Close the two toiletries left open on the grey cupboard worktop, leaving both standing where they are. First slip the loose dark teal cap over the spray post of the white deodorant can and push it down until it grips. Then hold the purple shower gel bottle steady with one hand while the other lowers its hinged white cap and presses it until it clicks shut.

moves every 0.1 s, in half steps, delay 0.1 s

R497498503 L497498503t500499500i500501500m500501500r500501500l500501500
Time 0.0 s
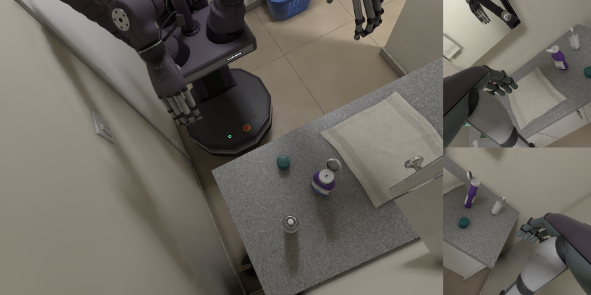C566 R440663349500600500540500408114t515476637i521609641m504609641r487610636l472611618e353612429 L544652390500600500460500592114t515524637i521391641m504391641r487390636l472389618e492614494

L491512492499500501500t500489502i500512500m500512500r500512500l501510503
L481532474497500503500t500488502l501511502
L468556453496498504500i500511500m500512500r500512500l500513501
L459572436494498506500t500493500m500505500r500505500l500505500
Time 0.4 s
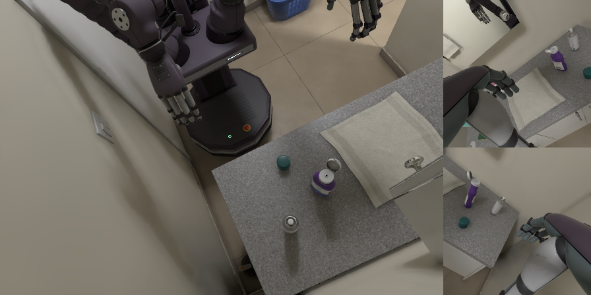C566 R440663349500600500540500408114t515476637i521609641m504609641r487610636l472611618e353612429 L542657386499600499459500591095t515513639i521403641m504403640r487402636l473402621e493614493

L451584426493498507500t500495500i500505500m500505500r500505500l500504500
L450590422492496509500t500496501i500502500m500501500l500501500
L448594421492496509500t500486502i500508500m500505500r500503500
L448594421492496509500t500494501i500502500m500501500
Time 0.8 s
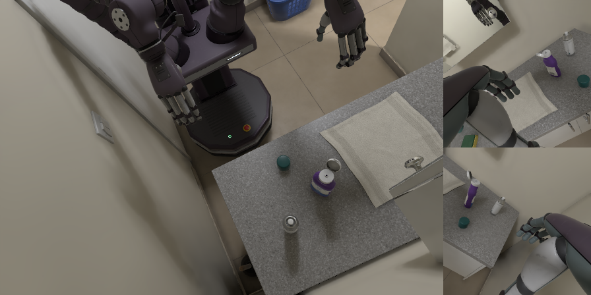C566 R440663349500600500540500408114t515476637i521609641m504609641r487610636l472611618e353612429 L534671373494600495458502591083t515505641i521408641m504407641r488407636l473405621e494614486

L448594421490496510500t500489500i500505500m500503500
L448596421490496513500t500508499i500498500m500499500
L451596421486496517500t500508499i500498500
L451596421482494522500m500499500
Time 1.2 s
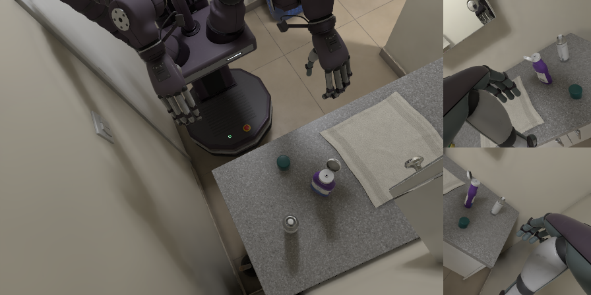C566 R439663349500600500540500408114t515476637i521609641m504609641r487610636l472611618e353612429 L526687359487599490456503590080t515505640i521410641m504408641r488408636l473405621e496615476

L453596422478492526500
L453596425475488529500
L454596426474488533500
L454596426473488535500
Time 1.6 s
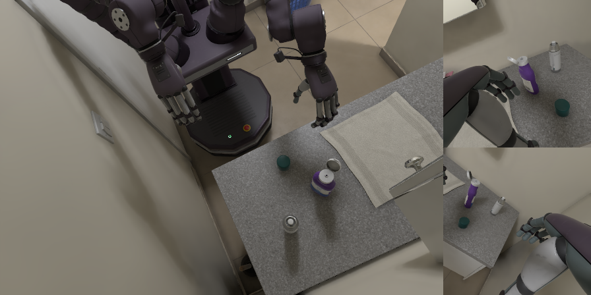C566 R439663349500600500540500408114t515476637i521609641m504609641r487610636l472611618e353612429 L517703346473594477450506586084t515507640i521409641m504408641r488408636l473405621e498618464

L459592430473488535500
L460586435474488530500
L464576442477490527500
L467568447479490525500
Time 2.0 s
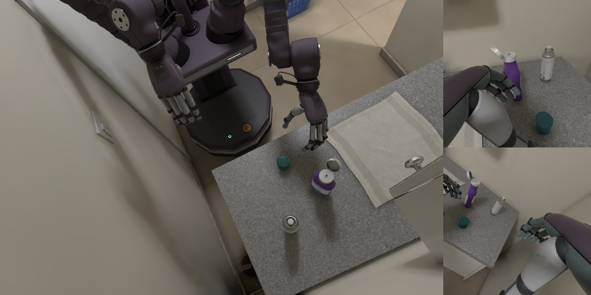C566 R439663349500600500540500408114t515476637i521609641m504609641r487610636l472611618e353612429 L510717333458583463444509582084t515507640i521409641m504408641r488408636l473405621e498623450

L473558455482492522500
L475550462485494519500
L484534474489496512500
L490518485493496507500
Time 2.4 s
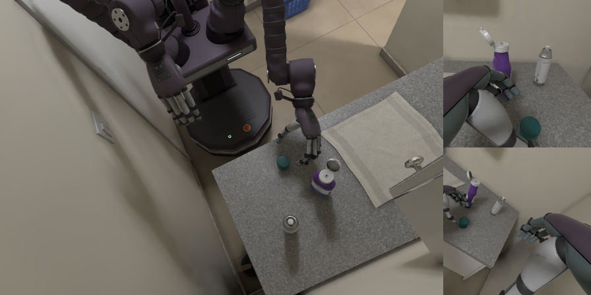C566 R439663349500600500540500408114t515476637i521609641m504609641r487610636l472611618e353612429 L505725326451574454440509579084t515507640i521409641m504408641r488408636l473405621e500629441

hold
hold
hold
hold
hold
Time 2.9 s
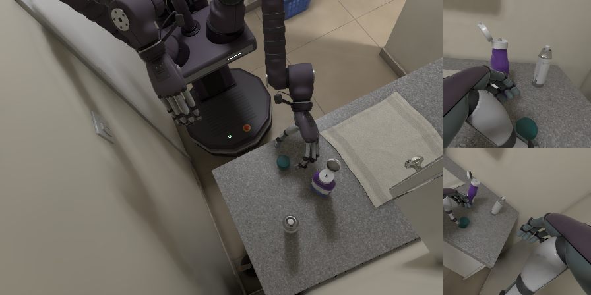C566 R439663349500600500540500408114t515476637i521609641m504609641r487610636l472611618e353612429 L505726325451573453439509578084t515507640i521409641m504408641r488408636l473405621e500629439

hold
L499498504
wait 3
L497500500i500501500m500501500r500501500l500501500
L494522497t500496500i500505500m500505500r500505500l500505500
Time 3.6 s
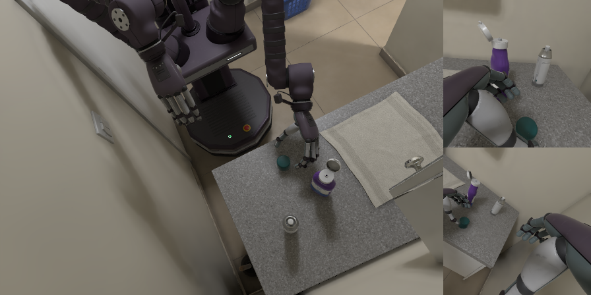C566 R439663349500600500540500408114t515476637i521609641m504609641r487610636l472611618e353612429 L505726325451573453439509578084t515507640i521409641m504408641r488408636l473405621e499629439

L491544492
L488560489i500505500m500505500r500505500l500505500
L490560488t500496500i500505500m500505500r500505500l500505500
L490552490t500496500i500505500m500505500r500505500l500505500
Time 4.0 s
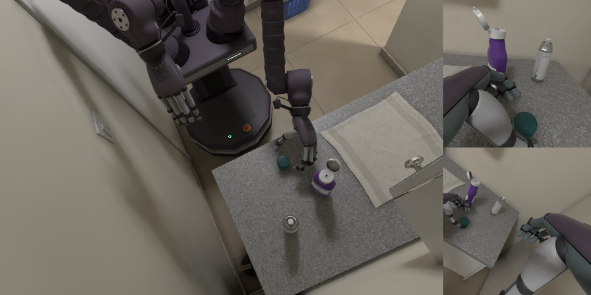C566 R439663349500600500540500408114t515476637i521609641m504609641r487610636l472611618e353612429 L503734323451573453439509579073t515503640i521415641m504415641r488415636l473412621e499633434

L493542493i500505500m500505500r500505500l500505500
L494526497t500497500i500505500m500505500r500505500l500505500
Lt500497500i500505500m500505500r500505500l500505500
Lt500497500i500505500m500505500r500505500l500505500
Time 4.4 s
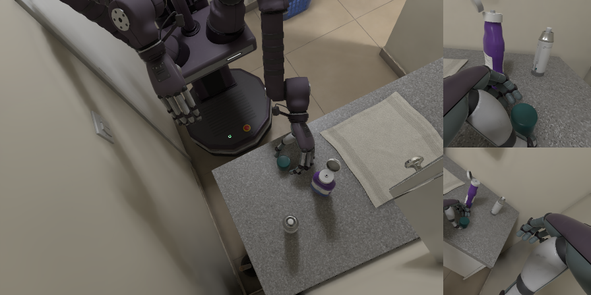C566 R439663349500600500540500408114t515476637i521609641m504609641r487610636l472611618e353612429 L502740322451573453439509578062t515498640i521422641m504421641r488421636l473419621e499636430

Lt500496500i500505500m500505500r500505500l500505500
Lt500496500i500505500m500505500r500505500l500505500
Lt500496500i500505500m500505500r500505500l500505500
Lt500496500i500505500m500505500r500505500l500505500
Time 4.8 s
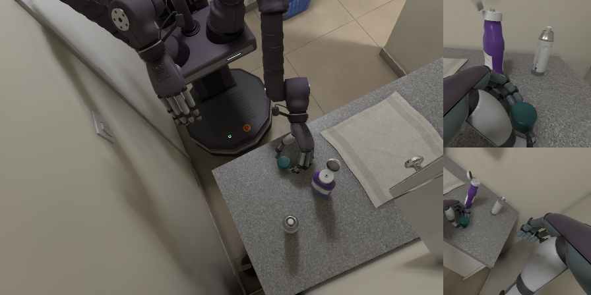C566 R439663349500600500540500408114t515476637i521609641m504609641r487610636l472611618e353612429 L502740322451573453439509578050t515493640i521428641m504428641r488427636l473425621e499636430

Lt500496500i500505500m500505500r500505500l500505500
Lt500495500i500505500m500505500r500505500l500505500
Lt500500499i500501500m500505500r500505500l500505500
Lt500498500i500502500m500501500r500505500l500505500
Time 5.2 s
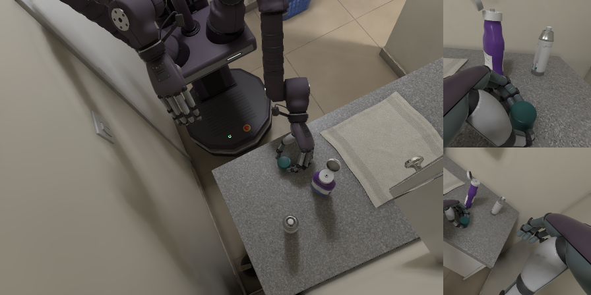C566 R439663349500600500540500408114t515476637i521609641m504609641r487610636l472611618e353612429 L502740322451573453439509578044t515491640i521432641m504433641r488434636l473431621e499636430

Lt500485498i500508497m500503498
Lt501470495i499514495m500505497
Lt502462491i499519493m500509496
Lt503465492m500510497
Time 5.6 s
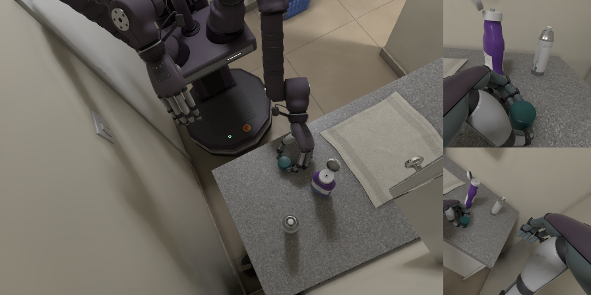C566 R439663349500600500540500408114t515476637i521609641m504609641r487610636l472611618e353612429 L502740322451573453439509578040t515487639i521432640m504432640r488437636l473435621e499636430

Lt503465491i499522493m500513496r500503500l500502500
hold
Lr500502500
Li498522493r500505498
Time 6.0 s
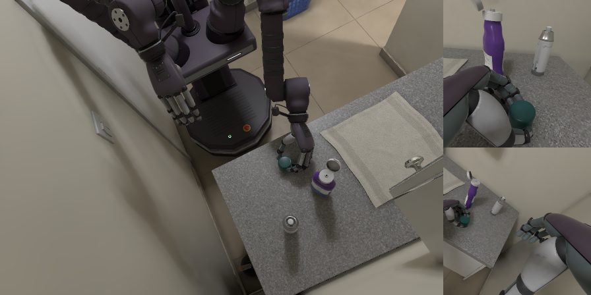C566 R439663349500600500540500408114t515476637i521609641m504609641r487610636l472611618e353612429 L502740322451573453439509578039t515486639i522432641m504433640r488439636l473436621e499636430

hold
L500486500
L500462500
L496432496r501502500
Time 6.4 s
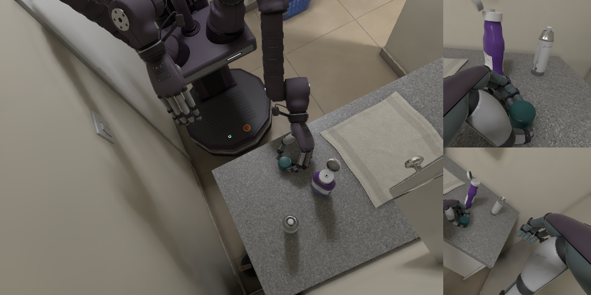C566 R439663349500600500540500408114t515476637i521609641m504609641r487610636l472611618e353612429 L502739322451573453439509578039t516487639i521433641m504433640r487441635l473437621e499636431

L490406490
L475394477501498499500
L456392459501494499500r500501500
L439400439501490499500
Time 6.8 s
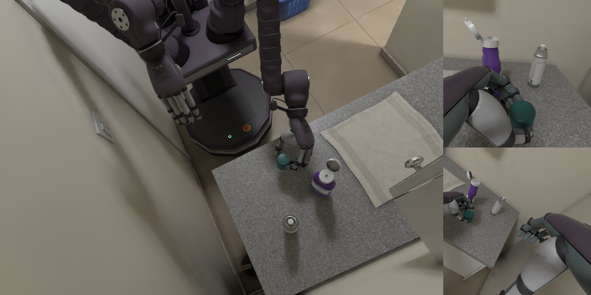C566 R439663349500600500540500408114t515476637i521609641m504609641r487610636l472611618e353612429 L500723319452573452438509578039t516487639i521433641m504433640r488441636l473437621e494629436

L427412423503488497500
L444418411503486497500
L478418404503486497500
L519422402501486496500
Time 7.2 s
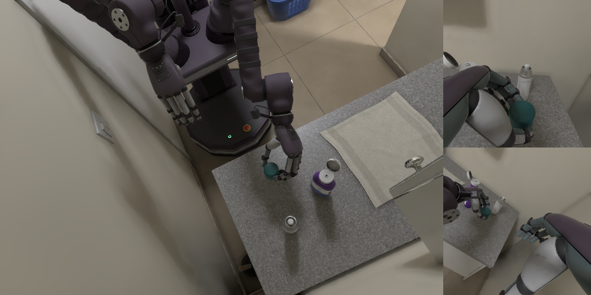C566 R439663349500600500540500408114t515476637i521609641m504609641r487610636l472611618e353612429 L491709305456575450432508573039t516486639i521432641m503433640r487441636l473437621e477628430

L551430405501486496500
L563444405500488497500
L558460404501490499500
L541476404e525584430
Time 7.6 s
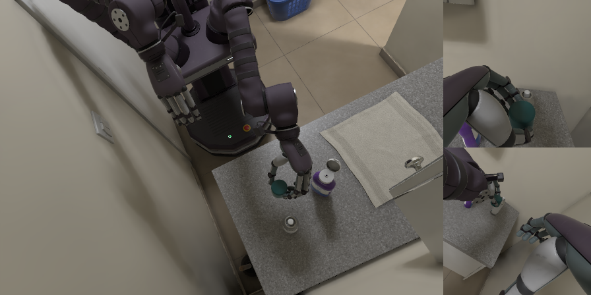C566 R439663349500600500540500408114t515476637i521609641m504609641r487610636l472611618e353612429 L499700288460576449428509569039t516486639i521432641m503433640r487441636l473437621e476637420

L526488409e521592432
L513496419e517594439
L507500432497498500500e510592443
L503502450
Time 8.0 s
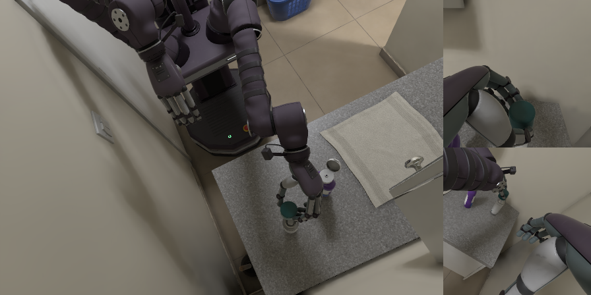C566 R439663349500600500540500408114t515476637i521609641m504609641r487610636l472611618e353612430 L502699274461577449427508568039t516486639i521432641m503433640r487441636l473437621e479651410

R500498503 L502500472
hold
hold
hold
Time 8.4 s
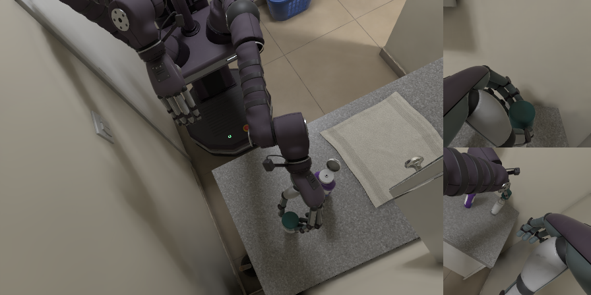C566 R439663349500600500540500408114t515476637i521609641m504609641r487610636l472611618e353612430 L503699270461576448427509567039t516486639i521432641m503433640r487441636l473437621e479657407

hold
L500506503
L501512501
L503522503t501466491r500500499
L503528503
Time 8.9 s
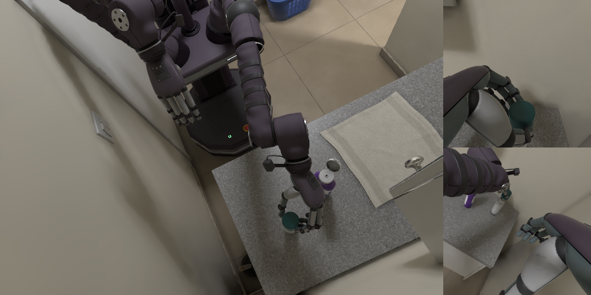C566 R439663349500600500540500408114t515476637i521609641m504609641r487610636l472611618e353612430 L503701270461576448427509567039t516486639i521432641m503433640r487441636l473437621e479658406

L502532504
L499532504r501504499
L499528504
L499524501
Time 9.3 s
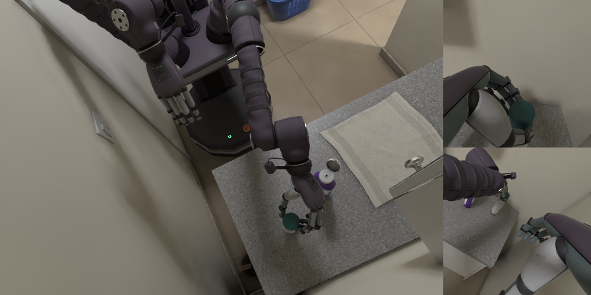C566 R439663349500600500540500408114t515476637i521609641m504609641r487610636l472611618e353612430 L503706270461576448427509567040t515487639i521432641m503433641r488441635l473437621e479658406

L500522503r500502499
L500520503
L500520503
L500520503
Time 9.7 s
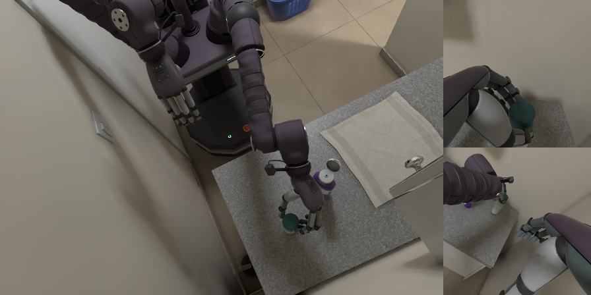C566 R439663349500600500540500408114t515476637i521609641m504609641r487610636l472611618e353612430 L503709270461576447427509567040t516488639i521432641m503433641r487441635l473437621e479659406

L500524503
L500530503
L500534503
L500536503t498464491i498523492m501512496
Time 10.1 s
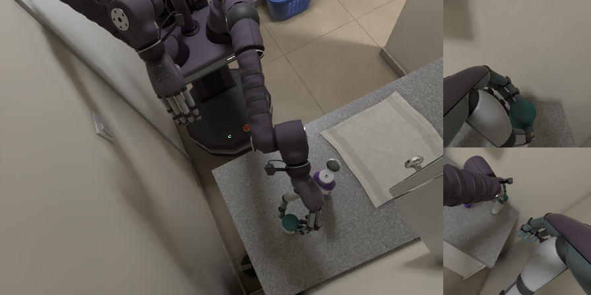C566 R439663349500600500540500408114t515476637i521609641m504609641r487610636l472611618e353612429 L503710270461575447427510567040t518488640i521432641m504433640r487441635l473437621e479660405

L500536503t500464491i498521493m501511497r500502500
hold
hold
Rt500504502i500495500m500495500r500495500l500496502 L499514504t499481497i499511497m500505499r500501500
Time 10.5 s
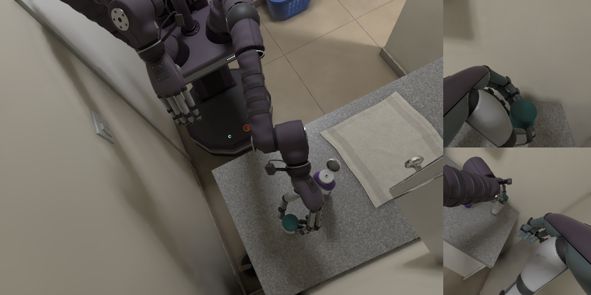C566 R439663349500600500540500408114t515476637i521609641m504609641r487610636l472611618e353612429 L503710270461575446427511567040t519488640i521432641m504434640r487442635l473437621e479660405

L499498504t499500500i500501500m499500500r500499500
Ri500495500m500495500r500495500 L499494504t499502500i500498500m500498500r500497500l500498500
Rt500506501i500495500m500495500r500495500l500493501 Lt499504500i500496500m500496500r500495500l500495500
Rt500507501i500495500m500495500r500495500 Lt498508499i500490499m500489500r500488500l500488501
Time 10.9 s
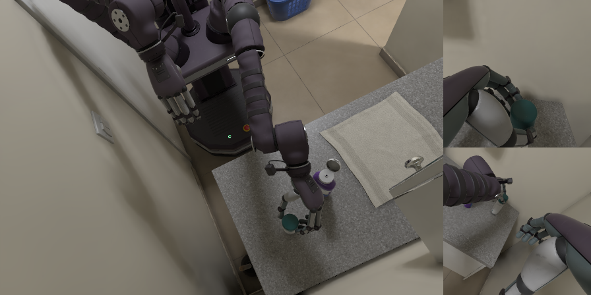C566 R439663349500600500540500408109t515480639i521604641m504604640r488605636l472607620e353613429 L503710270461576448427509567044t519490640i522430641m504432640r487440635l473435621e479660405

Rt500506500i500495500m500495500r500495500 L496494504t497520499i499479499m500480500r500473501l500478501
Rt500505500i500495500m500495500r500495500l500496500 L496494504t497526500i499471500m500473501r500464501l500465500
R506500503t500505500i500495500m500495500r500495500l500496500 L496492507t498518500m500478500l500471499
R528504496500500497500t500506500i500495500m500495500r500495500l500496500 L505470515t499507500m500486500r500483499
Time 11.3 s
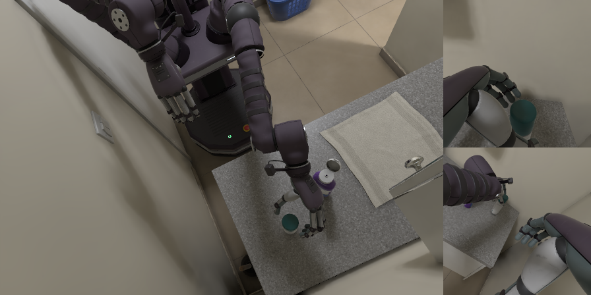C566 R439663349500600500540500408094t515488640i521597641m504597640r488598636l472598621e353612429 L503710270461576448427509567095t516515640i521404641m504407641r487408637l473403622e479659406

R558510491i500495500m500495500r500495500l500496500 L515444528499500501500t500502500
R589516485500502494500t500504500i500495500m500495500r500495500l500496500 L532420544496498504500
R608518482500502492500t500505500i500495500m500495500r500495500l500496500 L545410560493498507500t500501500
R621520480501502490500t500505500i500495500m500495500r500495500l500496500 L560412573488498513500
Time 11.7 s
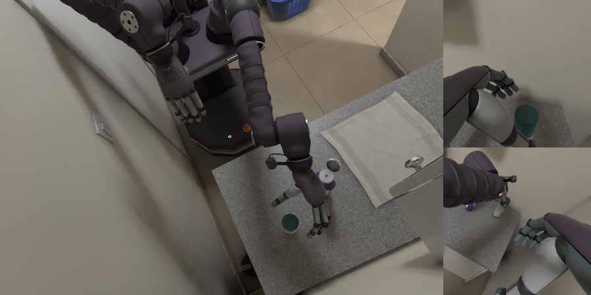C566 R449665347502600500540500408081t515494640i521590641m504591640r488591636l472593621e361612424 L506701274461575446426509567106t516519640i521398641m504398641r487397636l473394621e482650411

R625522478501502490500t500505500i500495500m500495500r500495500l500496500 L570418586483498515500
R628524478501502490500t500505500i500495500m500495500r500495500l500496500 L577430593481498517500
R628524475500502489500i500495500m500495500r500495500l500496500 L580442598479498519500
R628524475500502489500t500504500i500495500m500495500r500495500l500496500 L583468601479498522500
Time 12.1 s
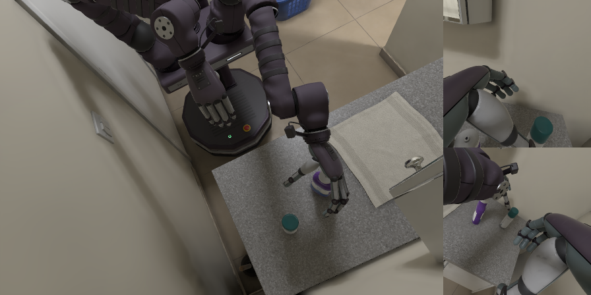C566 R470668343507600502539499408069t515501640i521584641m504585641r488585636l472588621e376614414 L517688287456566439424509565106t515519639i521398641m504398641r487397636l473394621e493637426

R627524477501502487500i500495500m500495500r500495500l500496500 L583494604478498523500
R621524477501502484500t500503500i500495500m500495500r500495500l500496500 L578526598479498522500
R615522477501504482500i500495500m500495500r500495500l500496500 L569550587479498519500
R613520477501504476500t499497500i500495500m500495500r500495500l500496500 L556574572482500516500
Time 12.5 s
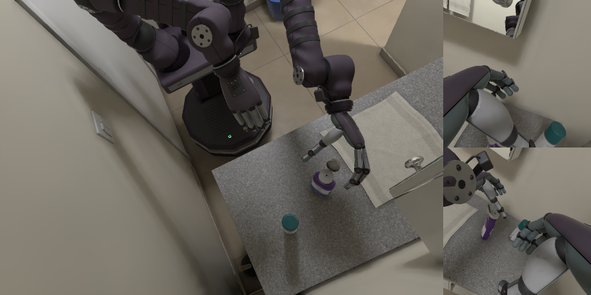C566 R491672339514599502538497407058t516504640i521578641m504578641r488579636l472583621e391619407 L530688303449552431422507563106t515519639i521398641m504398641r487397636l473394621e513636443

R614522476502506472500i500495500m500495500r500495500l500496500 L545596560483500515500
R617524476505506466500i500495500m500495500r500495500l500496500 L534606546486500515500
R620526476505506463500t500499500i500495500m500495500r500495500l500495500 L524606533489498512500
R620524476503508462500i500495500m500495500r500495500l500495500 L515598522490498510500
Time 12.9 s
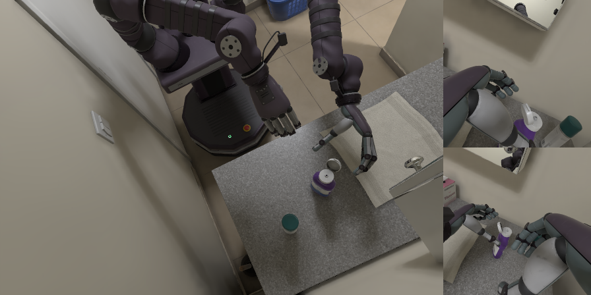C566 R511676334529596503534493406055t515501640i521571641m504572641r488572636l472578621e404625403 L538703312446542427421506562106t515519639i521398641m504398641r487397636l473394621e532650453

R617524476503508462500i500495500m500495500r500495500l500495500 L509590517492498509500
R610522477505508463500i500495500m500495500r500495500l500495500 L507578513493500507500
R603522479505506466500i500495500m500495500r500495500l500495500 L506566511494500506500
R591520482503506470500i500495500m500495500r500495500l500495500 L503546508496500504500
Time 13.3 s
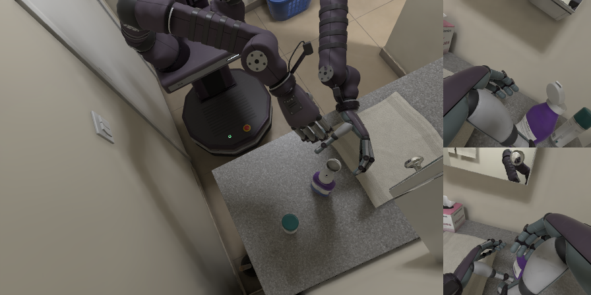C566 R532680330548588504528489405049t515501640i521565641m504566641r488566636l472571621e416633400 L540717315445536425421505561106t515519639i521398641m504398641r487397636l473394621e541663455

R580518485502504472500i500495500m500495500r500495500l500494500
R568514487501504476500i500495500m500495500r500495500l500494500
R556510487501504479500i500495500m500495500r500495500l500494500
R541506492i500495500m500495500r500495500l500494500
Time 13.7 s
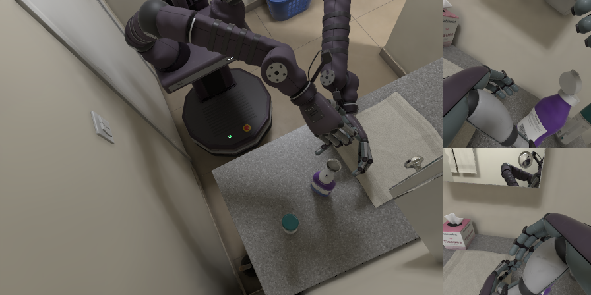C566 R546683327560580504524487404042t515501640i521559641m504559641r488560636l472564621e425641399 L540722315444534424420504560106t515519639i521398641m504398641r487397636l473394621e542667456

Ri500495500m500495500r500495500l500494500
Ri500495500m500495500r500495500l500494500
R499498501500500497500t500503500i500499500m500499500r500496500l500495500
Rt501513500i500495498m500498499
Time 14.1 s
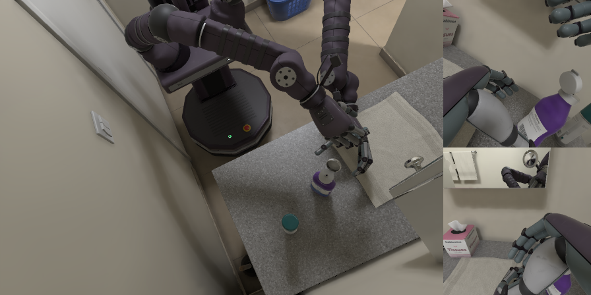C566 R551684327564577504523486404036t515501640i521552641m504553641r488553636l472556621e428643399 L540722315444534424421504561106t515519639i521398641m504398641r487397636l473394621e542667456

Rt500505500i500498500m500498500
Rt500505500
Rt500504500
hold
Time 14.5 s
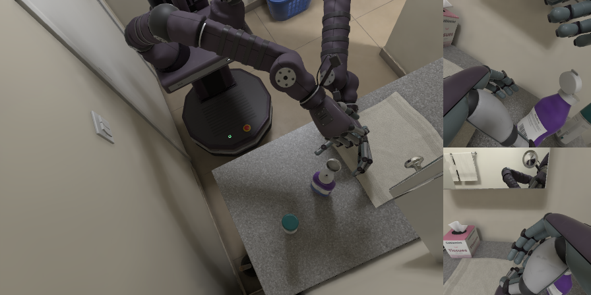C566 R551684327564576504523486404026t515509640i521550641m504551641r488552636l472554621e428643399 L540722315444534424421504561106t515519639i521398641m504398641r487397636l473394621e542667456

R493498502t500508500
R492496503t500509500 L496498502
Rt500509500
Rt500509500
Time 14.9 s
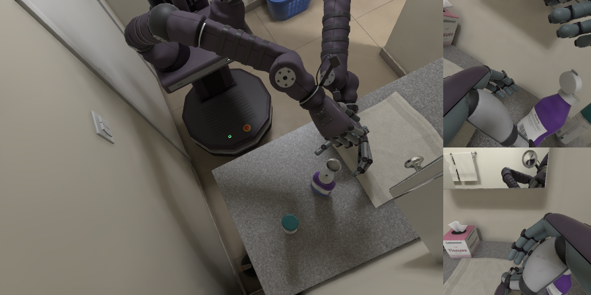C566 R550683327564576504522486404016t515519640i521550641m504551641r488552636l472554621e427642399 L540722315444534424421504561106t515519639i521398641m504398641r487397636l473394621e542667456

Rt500508500
Rt500507500
Rt500507500
R496498502t500509498i500496498m500498499 L494498497t500495500i500504500m500505500r500506500l500504500
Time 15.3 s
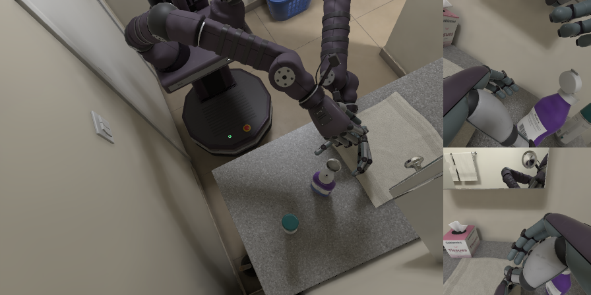C566 R550683327564577504523486404007t515529640i521550641m504551641r488552636l472554621e427642399 L540722315444534424421504561106t515519639i521398641m504398641r487397636l473394621e542667456

R494502497t500503500i501500500m499500500 L484500482
R491508495i500501500 L472504465t500496500i500504500m500505500r500506500l500503499
R488512492 L462508453t500495500i500504500m500505500r500505500l500503499
R487514490 L458508449t500495500i500504500m500505500r500505500l500504500
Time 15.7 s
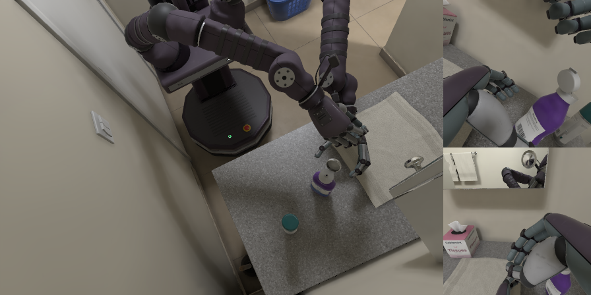C566 R550684326564577504522486404002t515533640i521550640m503551640r488552636l472554621e427642399 L538722312444534424421504561096t515513640i521402641m504403641r487404636l473399621e541667451

R488514492m501500500 L461508452i500504500m500505500r500505500l500505500
R488514492 L465506456t499497500i500504500m500505500r500505500l500505500
R488514492 L469506463t500496500i500504500m500505500r500505500l500505500
R488512492 L475504471t500496500i500504500m500505500r500505500l500505500
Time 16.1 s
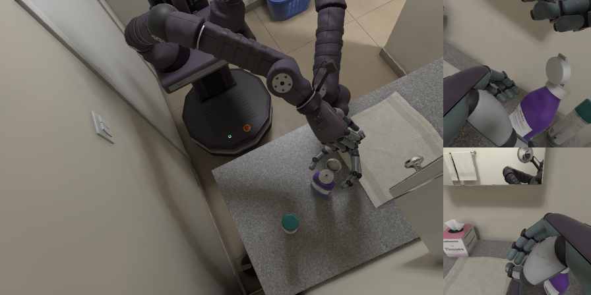C566 R548687324564577504523486404003t515533640i521550640m504551641r488552636l472554621e427642398 L532724304444534424421504561084t515508640i521408641m504410641r487410636l473406621e537668443

R488512492 L483500483t500496500i500505500m500505500r500505500l500505500
R490510493 L490498493t500496500i500505500m500505500r500505500l500505500
R490510493 Lt500495500i501505500m500505500r500505500l500505500
R490510493 Lt500496500i501505500m500505500r500505500l500505500
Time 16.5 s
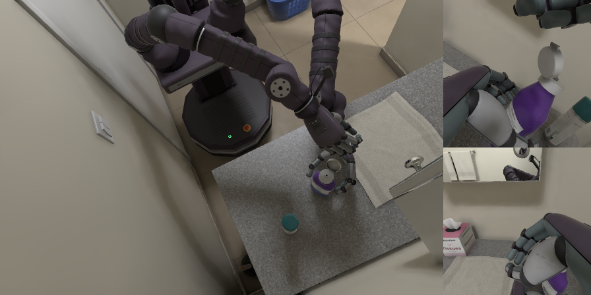C566 R547689323564576504523486404003t515533640i521550640m504551641r488552636l472554621e426643398 L529725301444534424421504561073t515503640i521413641m504416641r487416636l473412621e536668441

R490510493 Lt500496500i500505500m500505500r500505500l500505500
R491510495 Lt500496500i500505500m500505500r500505500l500505500
R491510495e497508489 Lt500496500i500505500m500505500r500505500l500505500
R493508496 Lt500496500i500505500m500499500r500505500l500505500
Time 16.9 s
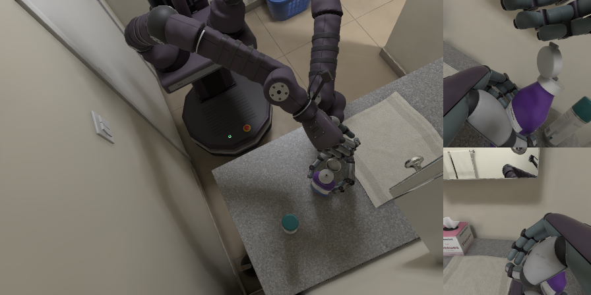C566 R546691321564577504523486404003t515533640i521550640m504551641r488552636l472554621e426643397 L529725301444534424421504561062t515498640i521420641m504422641r487423636l473419621e536668441

Lt500501500i500505500r500505500l500505500
L497498500t500498500i500501499m500502499r500502500
R496498502 Lt500492500i500503499m500504499
Lt500487500i500505499m500505499r500501500
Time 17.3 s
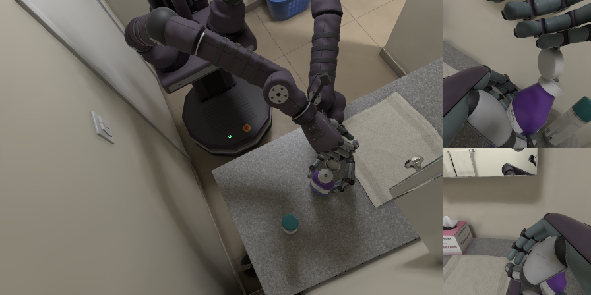C566 R546692321564577504523486404003t515533640i521550640m504551641r488552636l472554621e426643397 L529725301444534424421504561061t515498640i521422641m504422640r487427636l473424621e536668441

hold
Lt500487499i499508499m500506499l500503500
R491498495
R484498485
R474500472 Lt499488499
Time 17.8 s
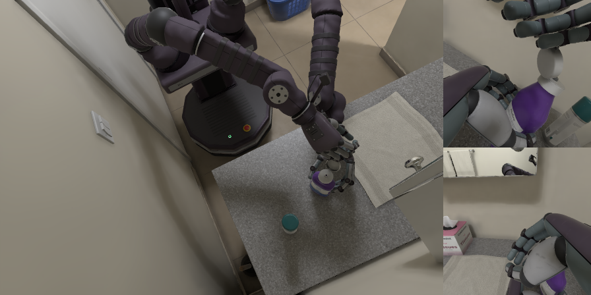C566 R545692320564577504523486404003t515533640i521550640m504551641r488552636l472554621e425643396 L529725301444534424421504561058t516495640i521422641m504423640r487426636l473427621e535668441

R467500466
R464500460
R462502459
R461506454l500501500
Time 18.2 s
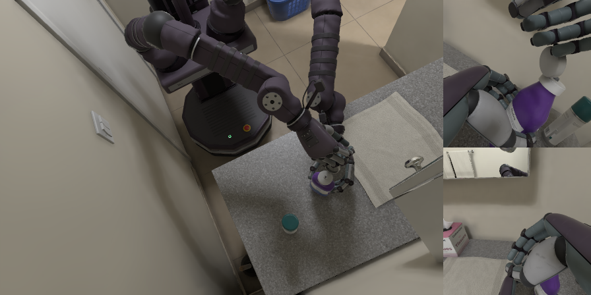C566 R541691315565576504523486404003t515533640i521550640m504551641r488550635l473553621e422644393 L529725300444534424421504561058t516495640i521421641m504423641r487426636l473427621e535668440

R462510456
R468508461l500502500
R471504467
R474508472
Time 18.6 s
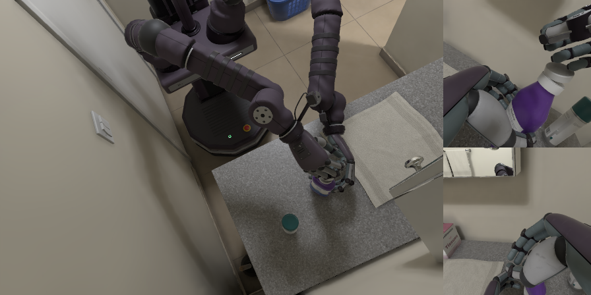C566 R535693308564577504522486404003t515533640i521550640m504551641r488551636l473554621e419646388 L529725301444534424421504561058t516495640i521421641m504423641r487426636l473427621e536668441

R481514479
R487518488
R491518495
R493516499 Lt497488499i500509499
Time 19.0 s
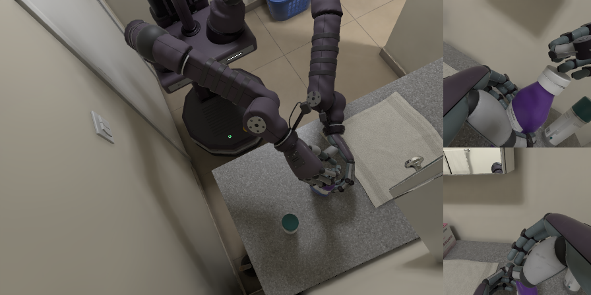C566 R533695304564576504523486404003t515533640i521550640m504551641r488550635l473554620e418647387 L529725301444534424421504561058t516495640i521422641m504423641r487426636l473427621e536668441

R494520500 L499498501
R496522502
R497522500r499503502
R496524502
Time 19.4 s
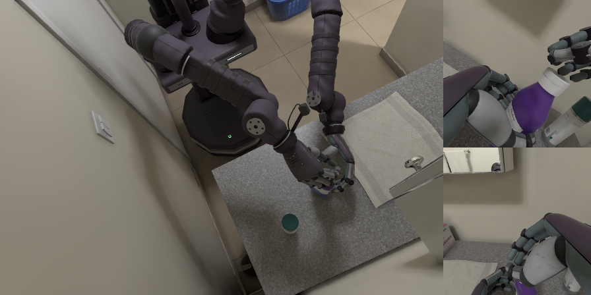C566 R533696304565576504523485404003t515533640i521550640m504551641r488549634l473554620e419647387 L529725301444534424421504561058t515495640i521422641m504423641r487426636l473427621e536668441

Rr498504503
hold
hold
R496502502t500495500i500506500m500506500r498511504l500505500 Lt499491499i500506499m500505499
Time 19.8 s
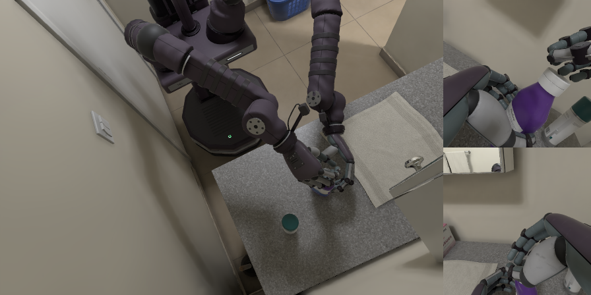C566 R533696304565576503523485404003t515533640i521550640m504551641r488549633l473554620e419647387 L529725301444534424421504561058t515495640i521422641m504423641r487426636l473427621e536668441

R496480502t500494500i500507500m500507500r498512504l500506500 Lt500497500i500502500m500502500r500501500
R493458502r498513505 Lt500501500i500499500m500499500r500499500l500499500
R489440500r499512504 Lt499503500i500497500m500497500r500496500l500496500
R469430504r501501500 Lt499505500i500495500m500494500r500494500l500494500
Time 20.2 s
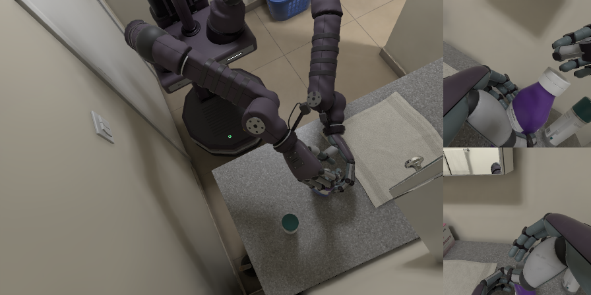C566 R532691304564577504522486404015t515527640i521557640m504558641r486563639l473560620e417646386 L530725301444534424421504561062t516497640i521420641m504421641r487425636l473426621e536668441

R445438506r501496498 L499496504t499516499i500484500m500484500r500481500l500478500
R425448503e434452500 L508492518t500522499i500479500m500478500r500477500l500472500
R415458505r501497498e428452503 L521488536t500516499r500481500l500478500
R418466505e429458505 L535482556r500489499
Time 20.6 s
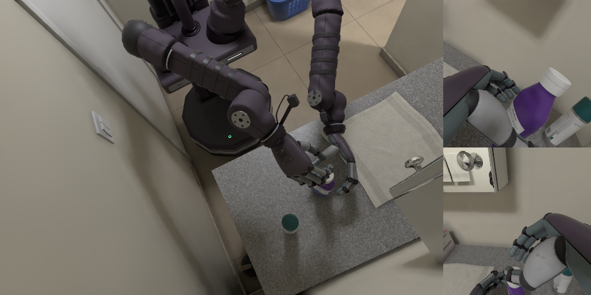C566 R523682304564576504522486404016t515527640i521557640m504558641r487559636l473560620e408639387 L531724303444534424421504561104t515519639i521399641m504400641r487401636l473396621e537668443

R422472506 L546478568l500498500
R429474505 L551474574t500499500
R436476503 L553470575
R445480503 L549468571
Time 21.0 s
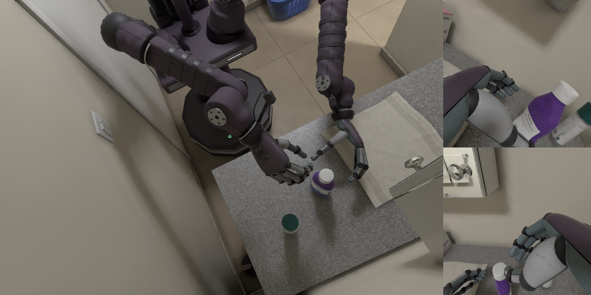C566 R511678304564576504522486404016t515527640i521557640m504558641r488558636l473560620e398632389 L539721314445534424420504560106t515518639i521398641m504398641r487397636l473394621e541666455

R453484503 L546466565
R468488502 L537470557
L532472550
L519482532
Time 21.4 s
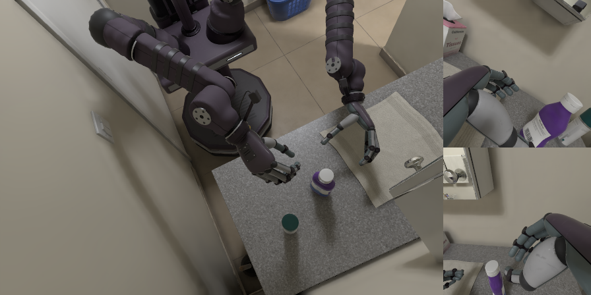C566 R505676305564576504523486404016t515527640i521557640m504558641r488558636l473560620e393630390 L546716324444534424420505560106t515518639i521398641m504398641r487397636l473394621e544664465

L510490518
hold
hold
hold
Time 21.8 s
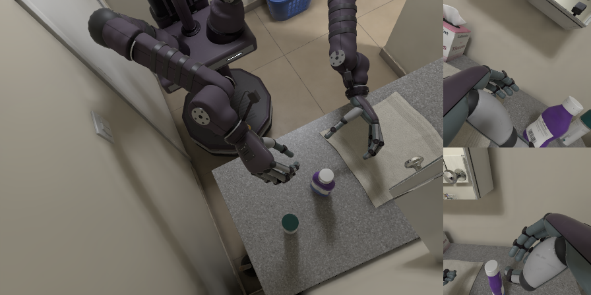C566 R505676305564577504523486404016t515527640i521557640m504558641r488558636l473560620e393630390 L548715326444534424421504561106t515519639i521398641m504398641r487397636l473394621e544664468

hold
hold
hold
hold
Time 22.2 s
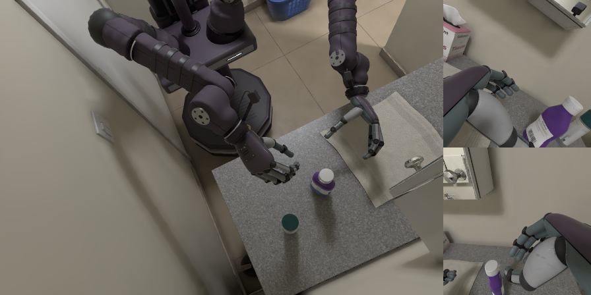C566 R505676305564577504523486404016t515527640i521557640m504558641r488558636l473560620e393630390 L548715326444534424421504561106t515519639i521398641m504398641r487397636l473394621e544664468

hold
hold
hold
hold
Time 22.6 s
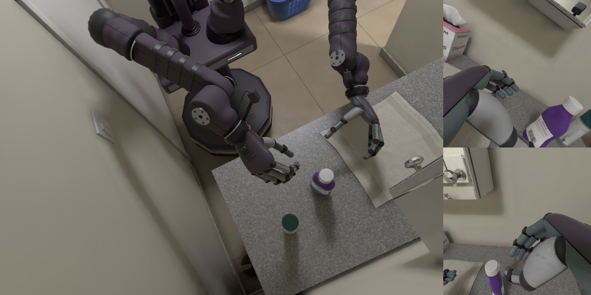C566 R505676305564577504523486404016t515527640i521557640m504558641r488558636l473560620e393630390 L548715326444534424421504561106t515519639i521398641m504398641r487397636l473394621e544664468

done
